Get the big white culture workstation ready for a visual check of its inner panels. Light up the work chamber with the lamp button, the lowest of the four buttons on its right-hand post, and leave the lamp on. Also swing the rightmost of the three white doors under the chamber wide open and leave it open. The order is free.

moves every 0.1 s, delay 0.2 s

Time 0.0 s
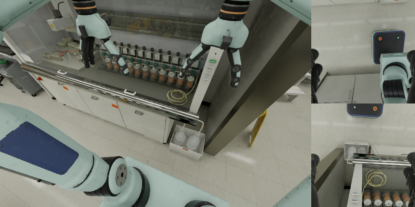C548 R547567337499600500408500538152t500408677i515590678m485590678e576530259 L449568356500600500593500462152t500592677i515409678m485409678e427528275

hold
Rt500509504i500495502m500495502
Rt500539512i500476509m500476509
Rt500579510i500449513m500449513
Rt500608490i500436509m500436509
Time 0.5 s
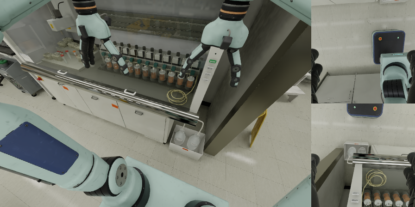C548 R547567337499600500408500538152t500410677i515589679m485589679e576530259 L449568356500600500593500462152t500592677i515409678m485409678e427528275

Rt500603469i500443502m500443502
hold
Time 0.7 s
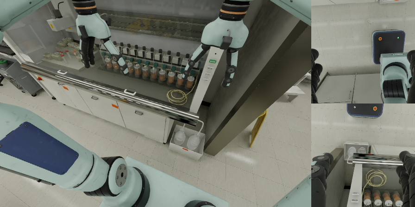C548 R547567337499600500408500538101t500446689i515569687m485569687e576530259 L449568356500600500593500462152t500592677i515409678m485409678e427528275

hold
Rt500524483
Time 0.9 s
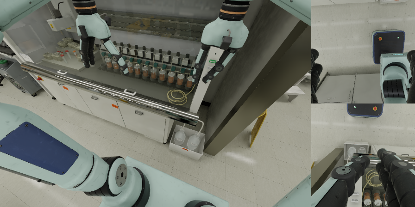C548 R547567337499600500408500538000t500518678i515528691m485528691e576530259 L449568356500600500593500462152t500592677i515409678m485409678e427528275

Rt500520486i500483498m500483498
R501501501501500500500t500522483
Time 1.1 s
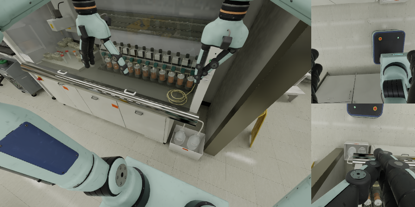C548 R547567337499600500408500538000t500525675i515529691m485529691e576530259 L449568356500600500593500462152t500592677i515409678m485409678e427528275

R502504502502500499500t500520484
R505509504505500498500t500523481i500485499
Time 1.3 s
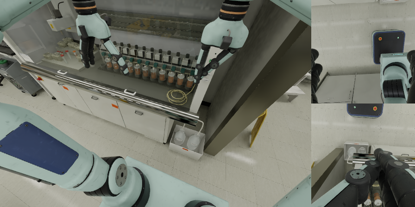C548 R547567337500600500408499538000t500524675i515529691m485529691e576530259 L449568356500600500593500462152t500592677i515409678m485409678e427528275

R508513508509500496500i500487498m500487498
R511518511512500495500t500524480i500488499m500488499
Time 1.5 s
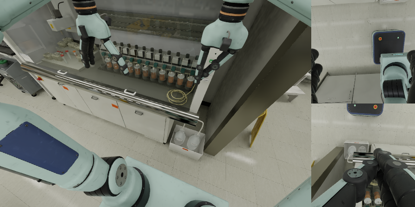C548 R548568338501600502408500538000t500523676i515529692m485529692e576530259 L449568356500600500593500462152t500592677i515409678m485409678e427528275

R513523513515500494500t500525479
R514527515517500494500t500523480i500488499m500488499
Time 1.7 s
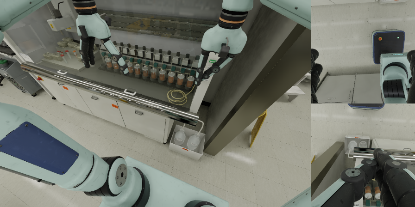C548 R550572340504600509408500538000t500523675i515529692m485529691e578529256 L449568356500600500593500462152t500592677i515409678m485409678e427528275

R514528516518500493500t500524478i500492499m500492499
R515528516519500493500i500492499m500491499
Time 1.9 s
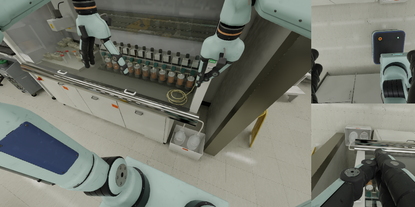C548 R553577343508598520408500538000t500523675i515530692m485530692e580529251 L449568356500600500593500462152t500592677i515409678m485409678e427528275

R515528516519499493500t500524478i500491499
R515528516518499493500t500526476i500491499m500491499
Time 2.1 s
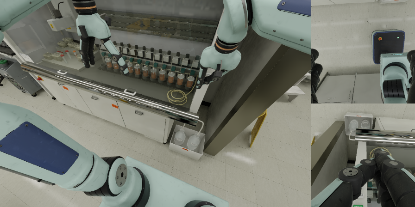C548 R556583347514594532408500539000t500522675i515530692m485530692e583528246 L449568356500600500593500462152t500592677i515409678m485409678e427528275

R516528516518500493500t500522480
R516529517518500493500t500525477
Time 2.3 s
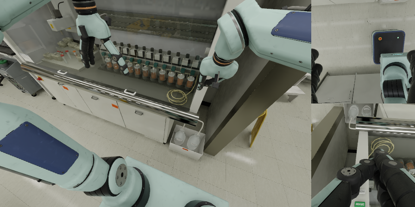C548 R559589351518588544408500538000t500521675i515529692m485529692e584527241 L449568356500600500593500462152t500592677i515409678m485409678e427528275

R515529517518500493500t500525477i500493499m500493499
R514527515517499493500t500522480
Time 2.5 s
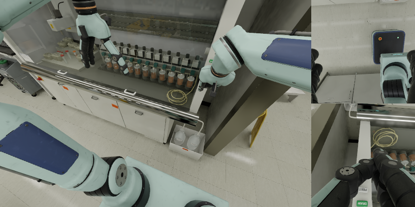C548 R563594355523581554408500539000t500520675i515528692m485528692e585527238 L449568356500600500593500462152t500592677i515409678m485409678e427528275

R512525514516499494500t500522479
R512523513514500494500t500524478
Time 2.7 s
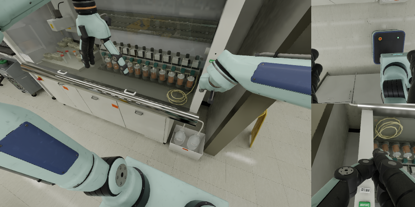C548 R567601359527570566408500538000t500519675i515527691m485527691e586527237 L449568356500600500593500462152t500592677i515409678m485409678e427528275

R511521512513500495500t500522479e494500512
R509518511512500495500t500523479
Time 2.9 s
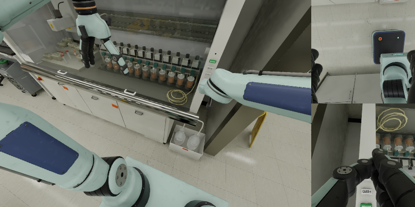C548 R568605362529564571408500538000t500518674i515526691m485526691e586527238 L449568356500600500593500462152t500592677i515409678m485409678e427528275

R506513507509500496500t500523480
R504508505505500498500t500524479
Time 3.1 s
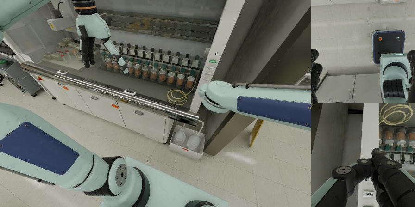C548 R571610365532555577408500538000t500517674i515525691m485525691e584528242 L449568356500600500593500462152t500592677i515409678m485409678e427528275

R503504502503500499500t500523480
Rt500524479
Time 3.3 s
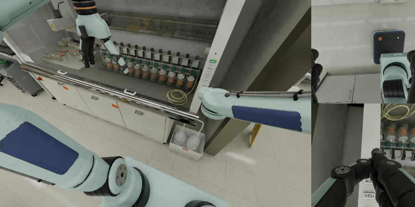C548 R572612366533551579408500538000t500517674i515525691m485525691e584528243 L449568356500600500593500462152t500592677i515409678m485409678e427528275

Rt500523480
Rt500524479
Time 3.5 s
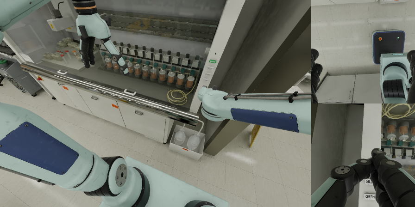C548 R572612366533550580408500538000t500517674i515525691m485525691e584528245 L449568356500600500593500462152t500592677i515409678m485409678e426528275

Rt500523480
R501500502t500524479 Lt500496500i500504500m500504500
R502500506t500524480 Lt500493500i500507500m500507500
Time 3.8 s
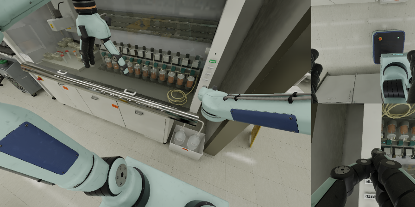C548 R572612366533550580408500538000t500517674i515525691m485525691e584528245 L449568356500600500593500462152t500592677i515409678m485409678e427528275

R504500512t500524479i500497500 Lt500490500i500509500m500509500
R507500520t500524480 Lt500490500i500510500m500510500
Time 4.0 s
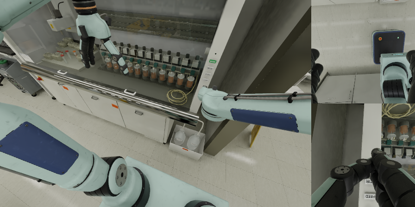C548 R573612367533550580408500538000t500517674i515525691m485525691e584528245 L449568356500600500593500462152t500589677i515412678m485412678e427528275

R509500524t500524479 Lt500491500i500510500m500510500
R509499524t500523480 Lt500493500i500511500m500511500
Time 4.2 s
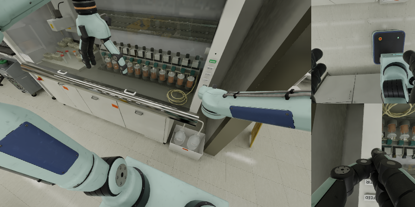C548 R574612371533550580408500538000t500518674i515525691m485525691e583529248 L449568356500600500593500462139t500581677i515420678m485420678e427528275

R507499520 Lt500494500i500510500m500510500
R506500515 Lt500494500i500511500m500511500
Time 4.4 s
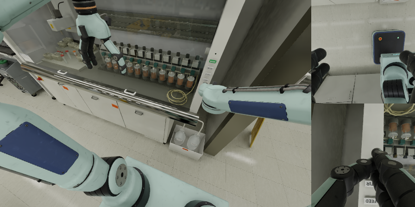C548 R576612375533550580408500538000t500518674i515525691m485525691e583529250 L449568356500600500593500462130t500577677i515425678m485425678e427528275

R505500511t500523480 Lt500494500i500511500m500511500
R504500509 Lt500493500i500511500m500511500
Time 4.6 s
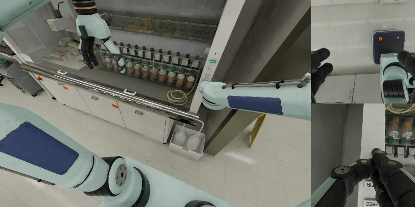C548 R577612379533550580408500538000t500518674i515525691m485525691e583530253 L449568356500600500593500462120t500573677i515432678m485432678e427528275

R503500506 Lt500492500i500511500m500511500
R502499504500500500500 Lt500492500i500511500m500511500
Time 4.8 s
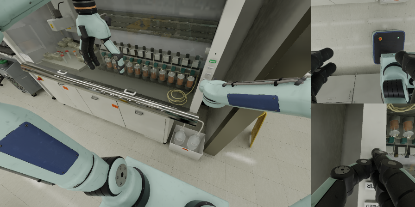C548 R578612381533550580408500538000t500518674i515525691m485525691e583530255 L449568356500600500593500462109t500569677i515438678m485438678e427528275

Lt500491500i500511500m500511500
Lt500491500i500512500m500512500
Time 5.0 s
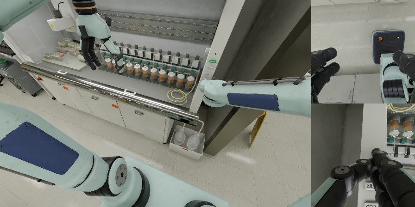C548 R578612382533550580407500538000t500518674i515525691m485525691e583530256 L449568356500600500593500462097t500565677i515445678m485445678e427528275

Rm500495499 Lt500491500i500512500m500512500
Rm500493499 Lt500491500i500512500m500512500
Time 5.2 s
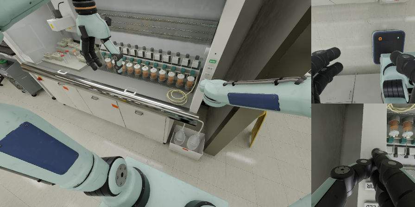C548 R578612381532550580407500537000t500518674i515525691m485525691e584530255 L449568356500600500593500462082t500558677i515453678m485453678e427528275

Rm500492499 Lt500491500i500512500m500512500
Rm500491499 Lt500490500i500512500m500512500
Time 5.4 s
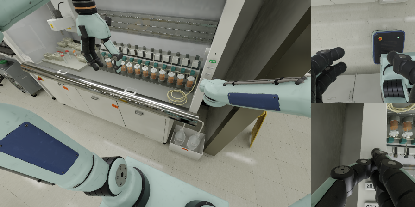C548 R578612381532550580407500537000t500518674i515525691m485525691e584530255 L449568356500600500593500462073t500554677i515459678m485459678e427528275

Rm500489498 L500500502t500489500i500512500m500512500
Rm500488498 Lt500489500i500506500m500506500
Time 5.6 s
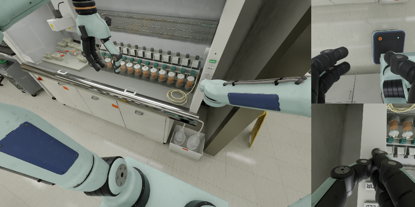C548 R578612381532550580407500537000t500518674i515525691m485524691e584530255 L449568356500600500593500462060t500548677i515466678m485466678e427528275

Rt500524480m500491499 Lt500489500i500505500m500505500
Rt500523480m500494499 Lt500489500
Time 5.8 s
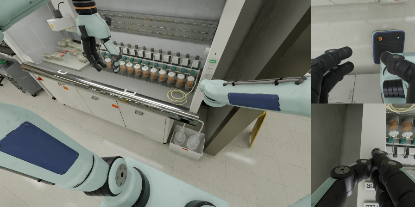C548 R578612381532550580407500537000t500518674i515525691m485524691e584530255 L449568356500600500592500462046t500541677i515473679m485473679e427528275

Rt500524480m500496500 Lt500489500
Rt500523481 Lt500494500
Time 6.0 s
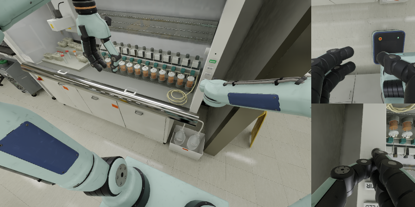C548 R578612381532550580407500537000t500518674i515525691m485524691e584530255 L449568356500600500593500462037t500535677i515475678m485475678e427528275

R502500503t500524480m500494499 L501501501t500497499i500502499m500502499
R500500500t500523481m500492499 L501506502499500500500t500498500i500501500m500501500
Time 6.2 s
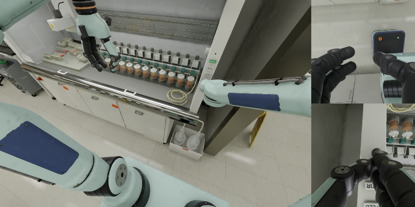C548 R578612381532550580407500537000t500518674i515525691m485525691e584530255 L449568356500600500593500462030t500528677i515476678m485476678e427528275

R498500494t500523480m500493499 L500512504497501499500t500498500
R494499483t500523481m500495500 L499523506496503499500
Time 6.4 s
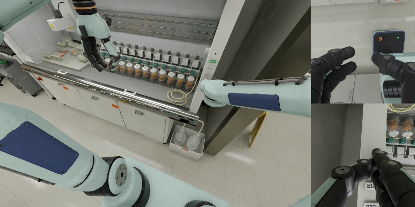C548 R578612381532550580407500537000t500518674i515526692m485525691e584530255 L449569356500600500593500462027t500526677i515477678m485477678e427528275

R490498473t500523480m500496500 L498534508495506499500
R486496462t500522481 L499544510496511498500
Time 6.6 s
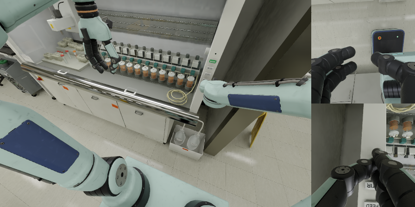C548 R577612378533550580407500538000t500519673i515526692m485525691e584530253 L449573357501600497592498460026t500525677i515477678m485477678e426528277

R483495455t500522481 L498552512498514498500
R482492453 L497555512501516499500
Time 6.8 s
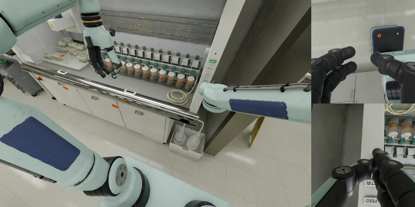C548 R575611373533550580407500538000t500520673i515527692m485527692e584529250 L449579358501600494590496456026t500525677i515477678m485477678e426528278

R482489454 L497556512503516499500
R484489460 L497556512504516498500
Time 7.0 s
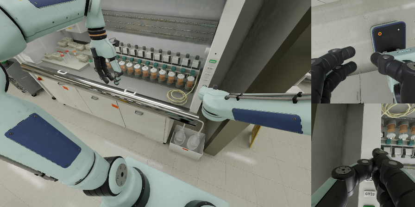C548 R571610363533550580407500538000t500520673i515527692m485527692e584528243 L448591361502600492584494447026t500525677i515477678m485477678e426529280

R487492467 L496556512505516498500
R491495478 L496556513506516498500
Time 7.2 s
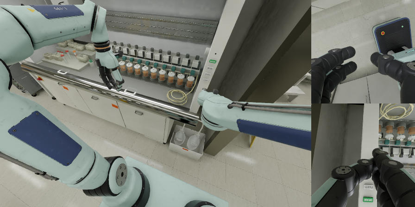C548 R567607352533549581407500538000t500520673i515527692m485527692e586527232 L447605364502600494576495435026t500525677i515477678m485477678e426529282

R495496487 L496556513507515498500
R497498494t500522482 L496556513508515498500
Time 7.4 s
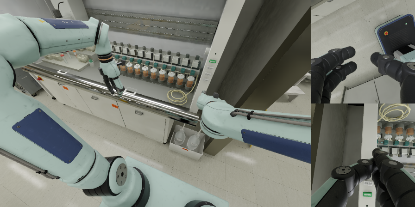C548 R565606347533550580407500538000t500520673i515527692m485527692e586527228 L447617367503600497568496426025t500525677i515477678m485477678e426529284

Rt500522481 L496556513509515498500
Rt500522482 L496555514510514498500
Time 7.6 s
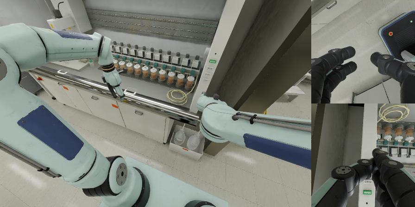C548 R564605345533550580407500538000t500520673i515527692m485527692e586527227 L446626369504600500561498421025t500525677i515477678m485477678e425530286

Rt500522481 L496555514511514498500
L496555515512513498500
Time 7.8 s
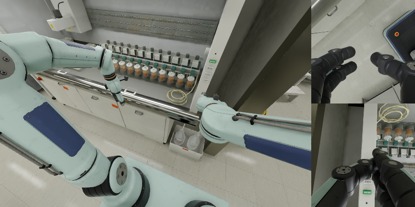C548 R564606345533550580408500538000t500520673i515527692m485527692e586527227 L445638372505600505553502415025t500525677i515477678m485477678e425530289

L496555515512513499500
Rt500522482 L496555515513513499500
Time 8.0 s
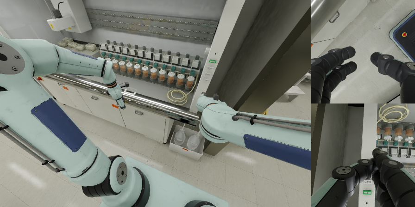C548 R564606345533550580408500538000t500520673i515527692m485527692e586527227 L445650375508599512544508410025t500525677i515477678m485477678e425531293

Rt500522481 L496555516513513499500
Rt500522482 L496554517513512500500
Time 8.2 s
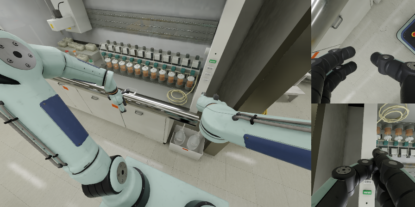C548 R564606345533550580408500538000t500520673i515527692m485527692e586527227 L444661378510598519536514408025t500525677i515477678m485477678e424533299

Rt500522481 L497553517514511501500
L498552517514511501500
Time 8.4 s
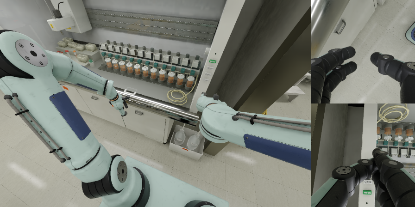C548 R564606345533550580408500538000t500520673i515527692m485527692e586527227 L443673382513596526527522406025t500525677i515477678m485477678e423537306

L499550518514511500500
L499550519514511501500
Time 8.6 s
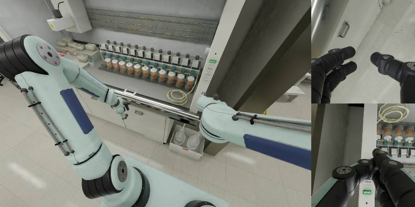C548 R564606345533550580408500538000t500520673i515527692m485527692e586527227 L443684386514593534520531407025t500525677i515477678m485477678e422541315

L499551521514510502500e495546549
Rt500522482 L500550523515510502500e485554544
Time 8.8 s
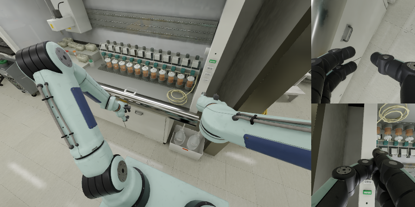C548 R564606345533550580408500538000t500520673i515527692m485527692e586527227 L443694390517589541513540409025t500525677i515477678m485477678e422548325

Rt500522481 L500550524515510503500e479560539
Rt500522482 L502550525516510503500e477564534
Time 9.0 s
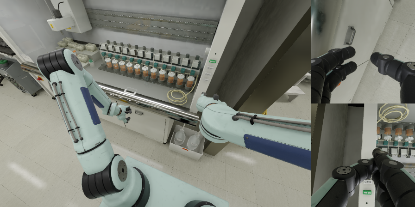C548 R564606345533550580408500538000t500520673i515527692m485527692e586527226 L443707395520584550504551414025t500525677i515477678m485477678e419563340

Rt500522481 L503549528516509503500e482567530
L505547530516509504500e489567527
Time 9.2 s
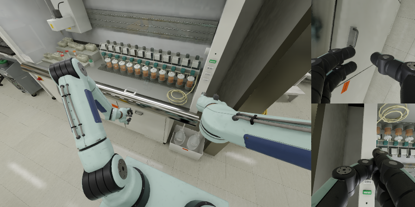C548 R564606345533550580407500538000t500520673i515527692m485527692e587527227 L443715399521581555498557418025t500525677i515477678m485477678e417569344

L507546533516509504500e496567524
L508542533515508504500
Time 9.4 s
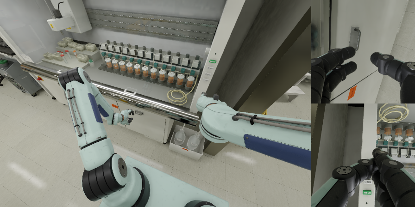C548 R564606345533550580408500538000t500520673i515527692m485527692e586527226 L444725405524575562491565425025t500525677i515477678m485477678e413583350

L508536530513506504500
L508525525511505503500
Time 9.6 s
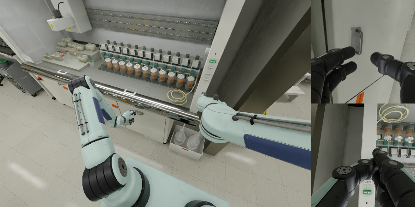C548 R564606345533550580408500538000t500520673i515527692m485527692e586527227 L445735412526568568485573433025t500525677i515477678m485477678e412596355

L506516518507503502500
Rt500522482 L504508511504502502500
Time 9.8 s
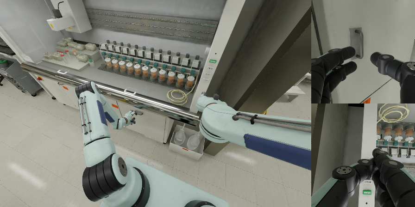C548 R564605345533550580408500538000t500520673i515527692m485527692e586527226 L447742419527562574479578442025t500525677i515477678m485477678e413612359

Rt500522481 L503503505
Rt500522482 L501500502501500500500
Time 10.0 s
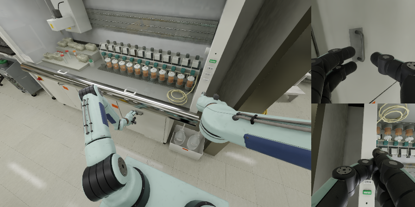C548 R564605345533550580408500538000t500520673i515527692m485527692e587527226 L448744421528560575478580444025t500525677i515477678m485477678e414614360

Rt500522481
hold
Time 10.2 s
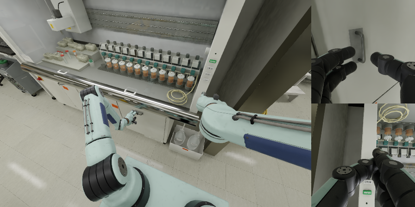C548 R564605345533550580408500538000t500520673i515527692m485527692e586527226 L448745422528560575477580445025t500525677i515477678m485477678e414616360

hold
hold
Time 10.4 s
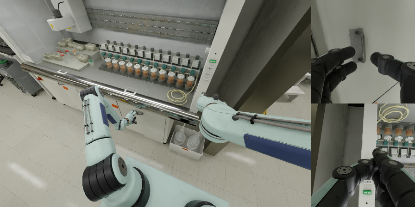C548 R564605345533550580408500538000t500520673i515527692m485527692e586527227 L448744422528559575477580445025t500525677i515477678m485477678e414616360

hold
L500499499
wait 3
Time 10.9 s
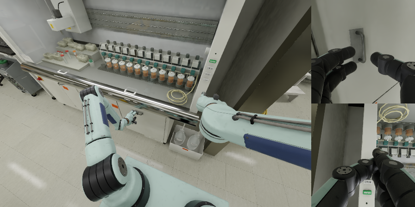C548 R564605345533550580408500538000t500520673i515527692m485527692e586527226 L448744422528559575477580445025t500525677i515477678m485477678e414616360

L501503504
L503506508
L506512514
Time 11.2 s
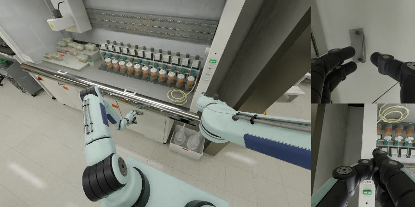C548 R564605345533550580408500538000t500520673i515527692m485527692e586527227 L448744422528559575477580445025t500525677i515477678m485477678e414616360

L507517519
L507517519
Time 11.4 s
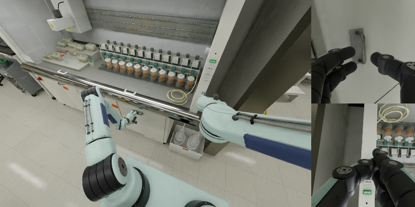C548 R564605345533550580408500538000t500520673i515527692m485527692e586527227 L449746424528559576477580445025t500525677i515477678m485477678e415617361

L506514517
Rt500522482 L505510513
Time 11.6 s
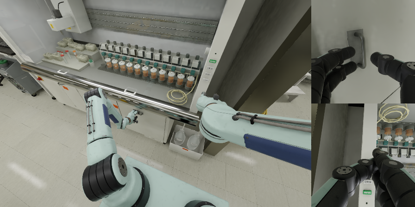C548 R564605345533550580408500538000t500520673i515527692m485527692e586527226 L451750428528559575477580445025t500525677i515477678m485477678e417621362

Rt500522481 L504507510t500497500i500503500m500503500
Rt500522482 L502505506t500494500i500506500m500506500
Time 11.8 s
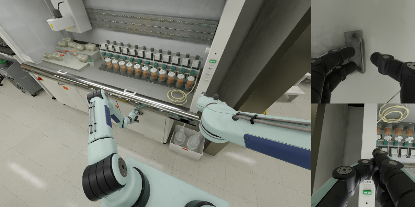C548 R564605345533550580408500538000t500520673i515527692m485527692e586527226 L452753432528559575478580445025t500525677i515477678m485477678e419624363

Rt500522481 L501503504
L501502502t500494500i500506500m500506500
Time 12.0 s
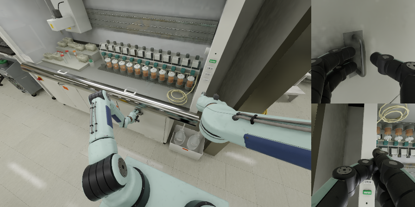C548 R564605345533550580408500538000t500520673i515527692m485527692e586527226 L453754434528559575478580445023t500523677i515478678m485478678e420626363

L501501501t500494500i500506500m500506500
Rt500521482 Lt500494500i500506500m500506500
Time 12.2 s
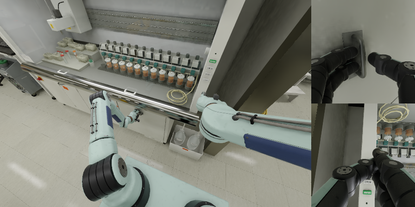C548 R564605345533550580408500538000t500520673i515527692m485527692e586527227 L453755434528559575478580445015t500519677i515482678m485482678e420627363

Rt500522481 Lt500494500i500506500m500506500
Lt500495498i500505498m500505498
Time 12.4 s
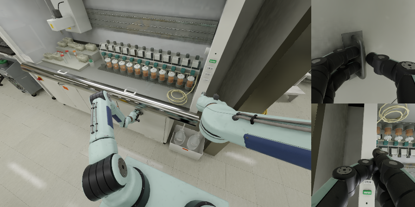C548 R564605345533550580408500538000t500520673i515527692m485527692e586527226 L453755434528559575477580445008t500516677i515485679m485485679e421627363

Lt500484492i500513494m500513494
Rt500521482 Lt500474485i500521489m500521489
Rt500522481 L500500500t500472484i500523489m500522489
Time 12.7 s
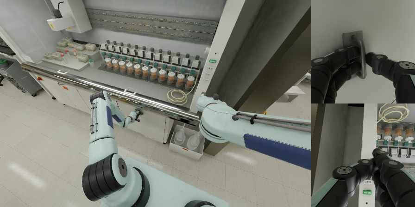C548 R564605345533550580408500538000t500520673i515527692m485527692e586527226 L453755434528559575477580445004t500514677i515487679m485487678e421627363

L500499499500499500500t500472484i500523489m500523489
L499499496500498500500
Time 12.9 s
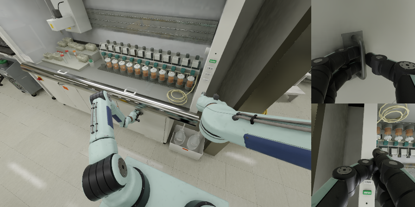C548 R564605345533550580408500538000t500520673i515527692m485527692e586527226 L453755434528560575478580445002t500513676i515488678m485488678e421628363

Rt500521482 L498499493500497500500
Rt500522481 L497499487500496500500
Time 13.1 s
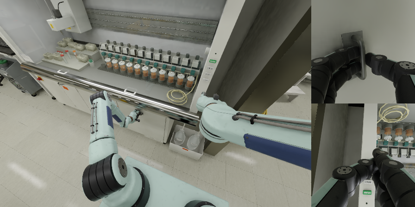C548 R564605345533550580408500538000t500520673i515527692m485527692e586527226 L453755434527559576478580445002t500512676i515488678m485488678e421628363

L496499480500494501500
L495499472499490501500
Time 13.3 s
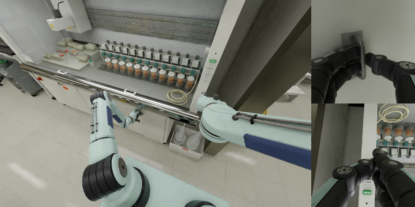C548 R564605345533550580408500538000t500520673i515527692m485527692e586527226 L453755433525559576479580444002t500512676i515488678m485488678e421628363

Rt500521482 L495499465499487500500
Rt500522481 L497499459499485500500
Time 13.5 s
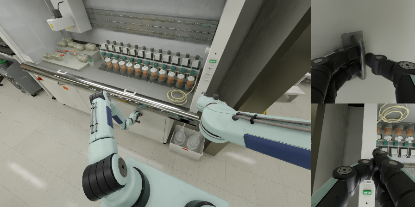C548 R564605345533550580408500538000t500520673i515527692m485527692e586527226 L452755429521560577481580443002t500512676i515488678m485488678e421627363

Rt500521482 L499499455499483500500
Rt500522481 L501499454499483500500
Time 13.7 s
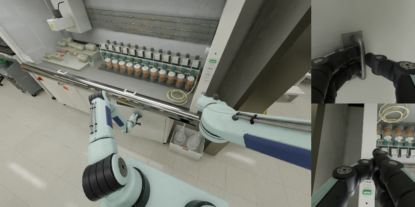C548 R564605345533550580408500538000t500520673i515527692m485527692e586527226 L451755421513560579488580441002t500512676i515488678m485488678e420627363

L504499455499483500500
L507499457499483500500
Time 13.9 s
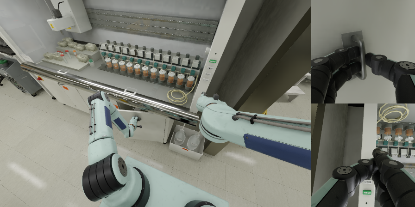C548 R564605345533550580408500538000t500520673i515527692m485527692e586527226 L450755412503561579495579439002t500512676i515488678m485488678e419628362

Rt500521482 L509499457499483500500
Rt500522481 L512499457499483500500
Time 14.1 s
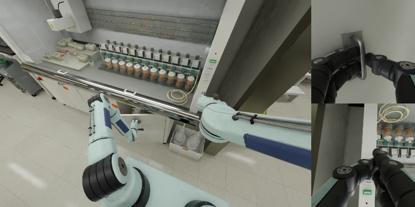C548 R564605345533550580408500538000t500520673i515527692m485527692e586527226 L451755403494562578503579438002t500513676i515488678m485489678e417632362

Rt500521482 L514499458499483500500
Rt500522481 L517499460500484501500
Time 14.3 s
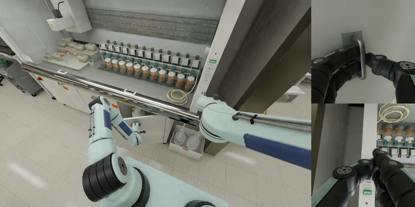C548 R564605345533550580408500538000t500520673i515527692m485527692e586527226 L453755394484563576510578438002t500512676i515489678m485489678e417637361

L519499461500484501500
L521499463500484500500e518541493
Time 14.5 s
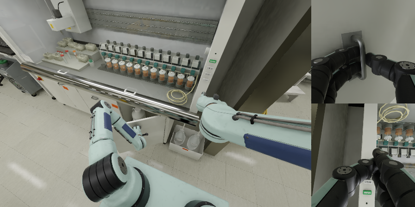C548 R564605345533550580408500538000t500520673i515527692m485527692e586527226 L457755383473563573520578440002t500512676i515489678m485489678e417649359

Rt500521482 L521499466501484500500e528535497
Rt500522481 L521499470501486501500e532530499
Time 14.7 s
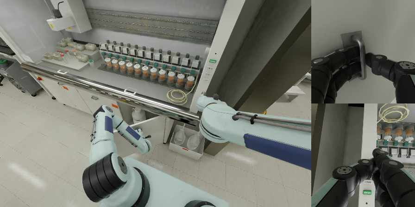C548 R564605345533550580408500538000t500520673i515527692m485527692e586527226 L460755377467563570525577442001t500512676i515489678m485489678e418654357

Rt500521482 L522499472500487501500e541517505
Rt500522481 L523499473500487500500e557500514
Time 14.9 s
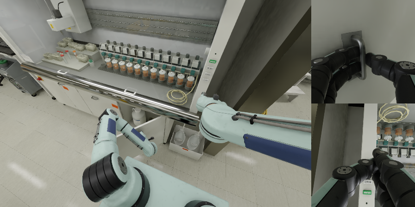C548 R564606345533550580408500538000t500520673i515527692m485527692e586527226 L464755370459563566532578445001t500512676i515489678m485489678e424661357

Rt500521482 L527500472500485500500e570492516
Rt500522481 L531499471500483501500e572492511
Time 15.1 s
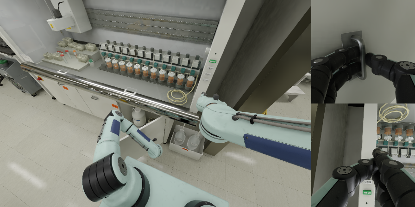C548 R564606345533550580408500538000t500520673i515527692m485527692e587527226 L469755364453563562536578448001t500513676i515489678m485489678e432666357

Rt500521482 L533499472499483501500e570490506
Rt500522481 L532499475499484500500e568485502
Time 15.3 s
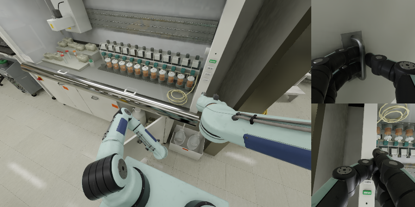C548 R564606345533550580408500538000t500520673i515527692m485527692e586527227 L476755357445563555543578454001t500512676i515489678m485489678e453664362

Rt500521482 L529498480500486500500e557483500
Rt500522481 L524498484500489500500e543487497
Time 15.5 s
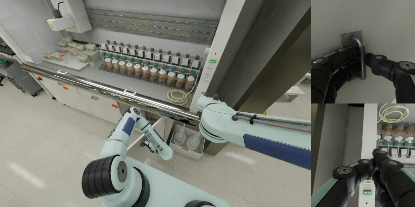C548 R564606345533550580408500538000t500520673i515527692m485527692e586527227 L481755353440563550546578458001t500512676i515489678m485489678e460663362

Rt500521482 L518499488499492500500e528492497
Rt500522481 L513499491499494500500e516496498
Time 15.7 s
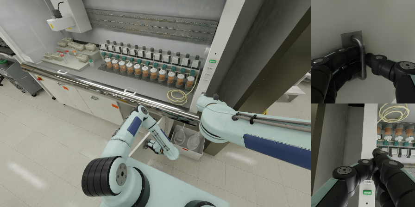C548 R564606345533550580408500538000t500520673i515527692m485527692e586527227 L487755349435562544550578463001t500512676i515489678m485489678e473659362

Rt500521482 L508498494499496499500
Rt500522481 L504498496
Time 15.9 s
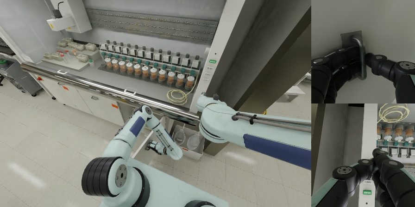C548 R564606345533550580408500538000t500520673i515527692m485527692e586527227 L490755347433562541552578465001t500512676i515489678m485489678e480658361

Rt500521482 L501499498500499500500
Rt500522481
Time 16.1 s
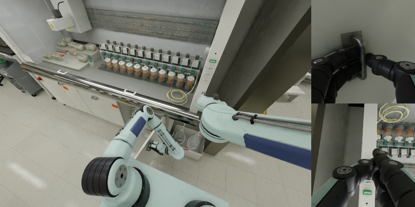C548 R564605345533550580408500538000t500520673i515527692m485527692e586527226 L492755346433563539553578467001t500512676i515489678m485489678e482657360

Rt500521482
Rt500522481
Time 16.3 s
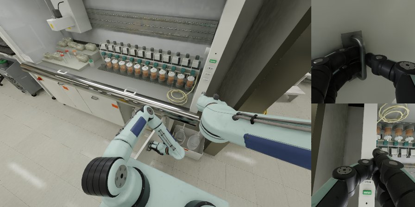C548 R564605345533550580408500538000t500520673i515527692m485527692e586527226 L493755346432563538553578467001t500512676i515489678m485489678e483657360

Rt500521482 Lt500474486i500521490m500520490
Rt500522481 L499498498t500487494i500510496m500510496
Rt500521482 L500497498t500501500i500499500m500500501
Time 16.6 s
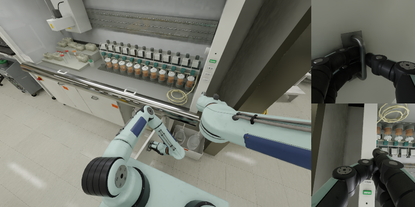C548 R564605345533550580408500538000t500520673i515527692m485527692e586527226 L493755346432563538553578467000t500512676i515489678m485489678e483657360

Rt500522481 L501496498m500499500
Rt500521482 L501496497i500499500m500499500
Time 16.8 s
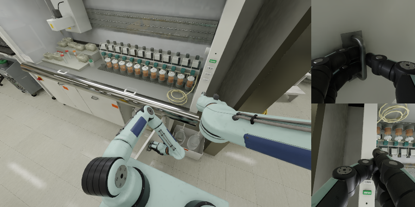C548 R564605345533550580408500538000t500520673i515527692m485527692e586527226 L493755346432563539553578467001t500513676i515489678m485489678e483657360

Rt500522481 L502496498t500499499i500499500m500499499
Rt500521482 L502497499i500498500m500498500
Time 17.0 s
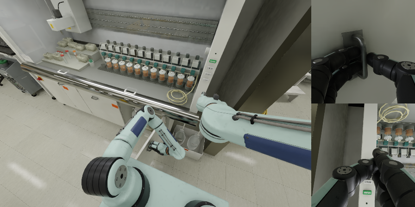C548 R564605345533550580408500538000t500520673i515527692m485527692e586527226 L493754345432563538553578467006t500516677i515488678m485488678e483657360

Rt500522481 L503497499t500502498i500494500m500494500
Rt500521482 L503496499t500506498i500491500m500491500
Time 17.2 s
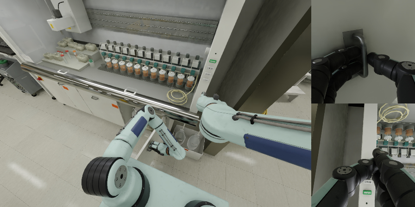C548 R564605345533550580408500538000t500520673i515527692m485527692e586527226 L493754345432563538553578467008t500518677i515487678m485488678e484656360

Rt500522481 L503496499t500511499i500489500m500488500
Rt500521482 L503497498t500513500i500488500m500488500
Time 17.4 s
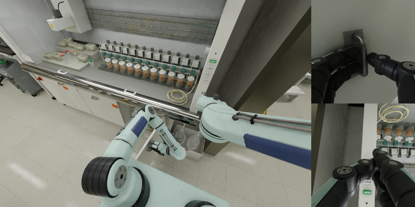C548 R564605345533550580408500538000t500520673i515527692m485527692e586527227 L494753345432563539553578467012t500519676i515484678m485485678e485656360

Rt500522481 L503498498t500512501i500488500m500488500
Rt500521482 L503498498t500511501i500488500m500488500
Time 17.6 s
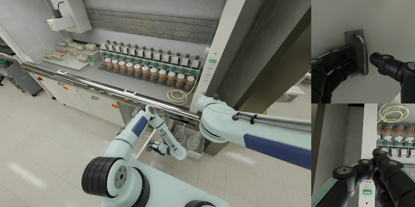C548 R564605345533550580408500538000t500520673i515527692m485527692e586527227 L495753344432563539553578467026t500526676i515478678m485478678e485655360

Rt500522481 L502498499t500510500i500488500m500488500
Rt500521482 L502498499t500511500i500488500m500488500
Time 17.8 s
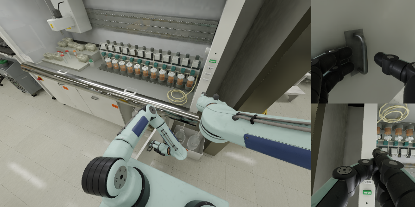C548 R564605345533550580408500538000t500520673i515527692m485527692e586527227 L495752344432563539553578467040t500533676i515470678m485471678e486654360

Rt500522481 L503496498t500511500i500489500m500488500
Rt500521482 L505494497t500507500i500491500e504498499
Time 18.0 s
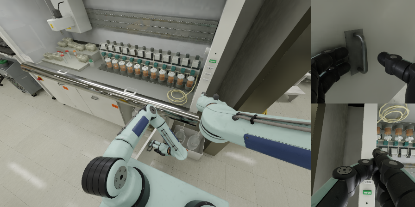C548 R564605345533550580408500538000t500520673i515527692m485527692e586527227 L496752344432563539553578467057t500541676i515461678m485462678e487654360

Rt500522481 L508490496
Rt500521482 L511486494i500498500
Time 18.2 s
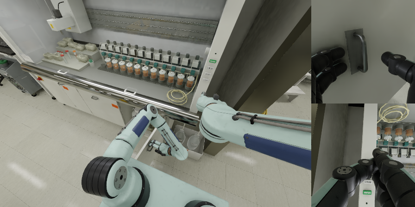C548 R564605345533550580408500538000t500520673i515527692m485527692e586527227 L497750343432563539553578467070t500547676i515455678m485455678e488653360

Rt500522481 L516477491
Rt500521482 L521467488e525471497
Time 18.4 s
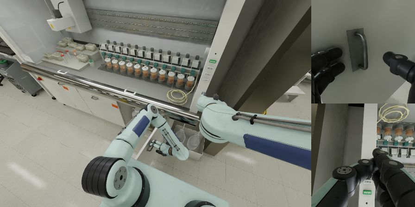C548 R564606345533550580408500538000t500520673i515527692m485527692e586527227 L499749342432563539553578467072t500548676i515453678m485454678e489653360

Rt500522481 L522462487e525468496
Rt500521482 L520464489e521469496
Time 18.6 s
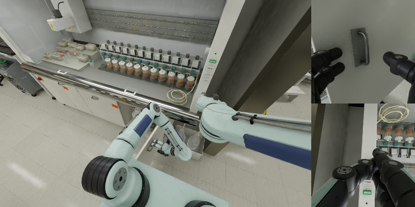C548 R564606345533550580408500538000t500520673i515527692m485527692e586527227 L502743340433563539553578467072t500548676i515453678m485454678e493648360

R500500500t500522481 L514472492
Rt500521482 L509481495
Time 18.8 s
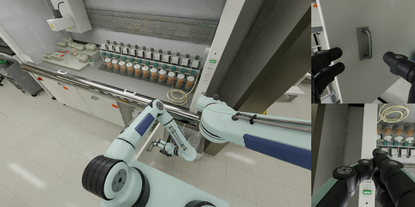C548 R564606345533550580408500538000t500520673i515527692m485527692e586527227 L507735338433563539554578467072t500548676i515453678m485454678e498641359

Rt500522481 L504490498
Rt500521482 L502496499
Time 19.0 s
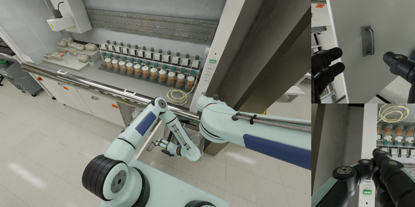C548 R564606345533550580408500538000t500520673i515527692m485527692e586527227 L509730336433563539554578467072t500548676i515453678m485453678e502636358

Rt500522481
Rt500521482
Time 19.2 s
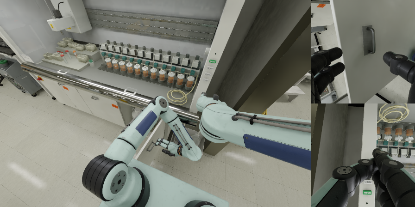C548 R564606345533550580408500538000t500520673i515527692m485527692e586527227 L510728336432563539553578467072t500548676i515453678m485453678e503633358

Rt500522481
Rt500521482
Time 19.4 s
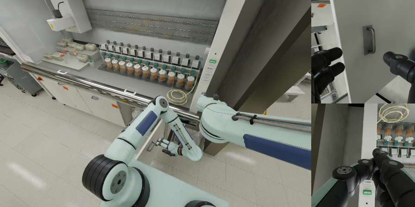C548 R564606345533550580408500538000t500520673i515527692m485527692e586527227 L510728336432563538553578467072t500548676i515453678m485453678e504633358

Rt500522481
Rt500521482
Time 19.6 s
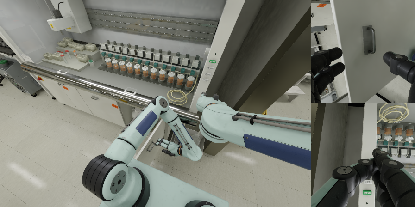C548 R564606345533550580408500538000t500520673i515527692m485527692e586527227 L510728336432563538553578467072t500548676i515453678m485453678e504633357

Rt500522481
Rt500521482
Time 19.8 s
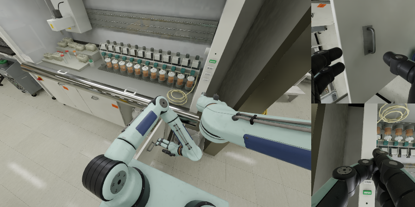C548 R564606345533550580408500538000t500520673i515527692m485527692e586527227 L510728336432563538553578467072t500548676i515453678m485453678e504633357

Rt500522481
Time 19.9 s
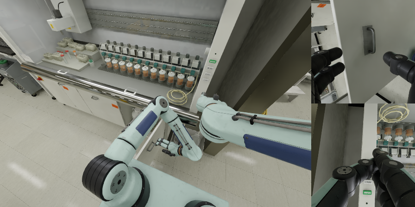C548 R564606345533550580408500538000t500520673i515527692m485527692e586527227 L510728336432563538553578467072t500548676i515453678m485453678e504633357

Rt500521482
Rt500522481
Rt500521482
Rt500522481
Rt500521482
Rt500522481
Rt500521482
Rt500522481
Rt500521482
Rt500522481
Rt500521482
Rt500522481
Rt500521482
Rt500522481
Rt500521482
Rt500522481
Rt500521482
Rt500522481
Rt500521482
Rt500522481
Rt500521482
Rt500522481
Rt500521482
Rt500522481
Rt500521482
Rt500522481
Rt500521482
Rt500522481
Rt500521482
Rt500522481
Rt500521482
Rt500522481
Rt500521482
Rt500522481
Rt500521482
Rt500522481
Rt500521482
Rt500522481
Rt500521482
Rt500522481
Rt500521482
Rt500522481
Rt500521482
Rt500522481
Rt500521482
Rt500522481
Rt500521482
Rt500522481
Rt500521482
Rt500522481
Rt500521482
Rt500522481
Rt500521482
Rt500522481
Rt500521482
Rt500522481
Rt500521482
Rt500522481
Rt500521482
Rt500522481
Rt500521482
Rt500522481
Rt500521482
Rt500522481
Rt500521482
Rt500522481
Rt500521482
Rt500522481
Rt500521482
Rt500522481
Rt500521482
Rt500522481
Rt500521482
Rt500522481
Rt500521482
Rt500522481
Rt500521482
Rt500522481
Rt500521482
Rt500522481
Rt500521482
Rt500522481
Rt500521482
Rt500522481
Rt500521482
Rt500522481
Rt500521482
Rt500522481
Rt500521482
Rt500522481
Rt500521482
Rt500522481
Rt500521482
Rt500522481
Rt500521482
Rt500522481
Rt500521482
Rt500522481
Rt500521482
Rt500522481
Rt500521482
Rt500522481
Rt500521482
Rt500522481
Rt500521482
Rt500522481
Rt500521482
Rt500522481
Rt500521482
Rt500522481
Rt500521482
Rt500522481
Rt500521482
Rt500522481
Rt500521482
Rt500522481
Rt500521482
Rt500522481
Rt500521482
Rt500522481
Rt500521482
Rt500522481
Rt500521482
Rt500522481
Rt500521482
Rt500522481
Rt500521482
Rt500522481
Rt500521482
Rt500522481
Rt500521482
Rt500522481
Rt500521482
Rt500522481
Rt500521482
Rt500522481
Rt500521482
Rt500522481
Rt500521482
Rt500522481
Rt500521482
Rt500522481
Rt500521482
Rt500522481
done
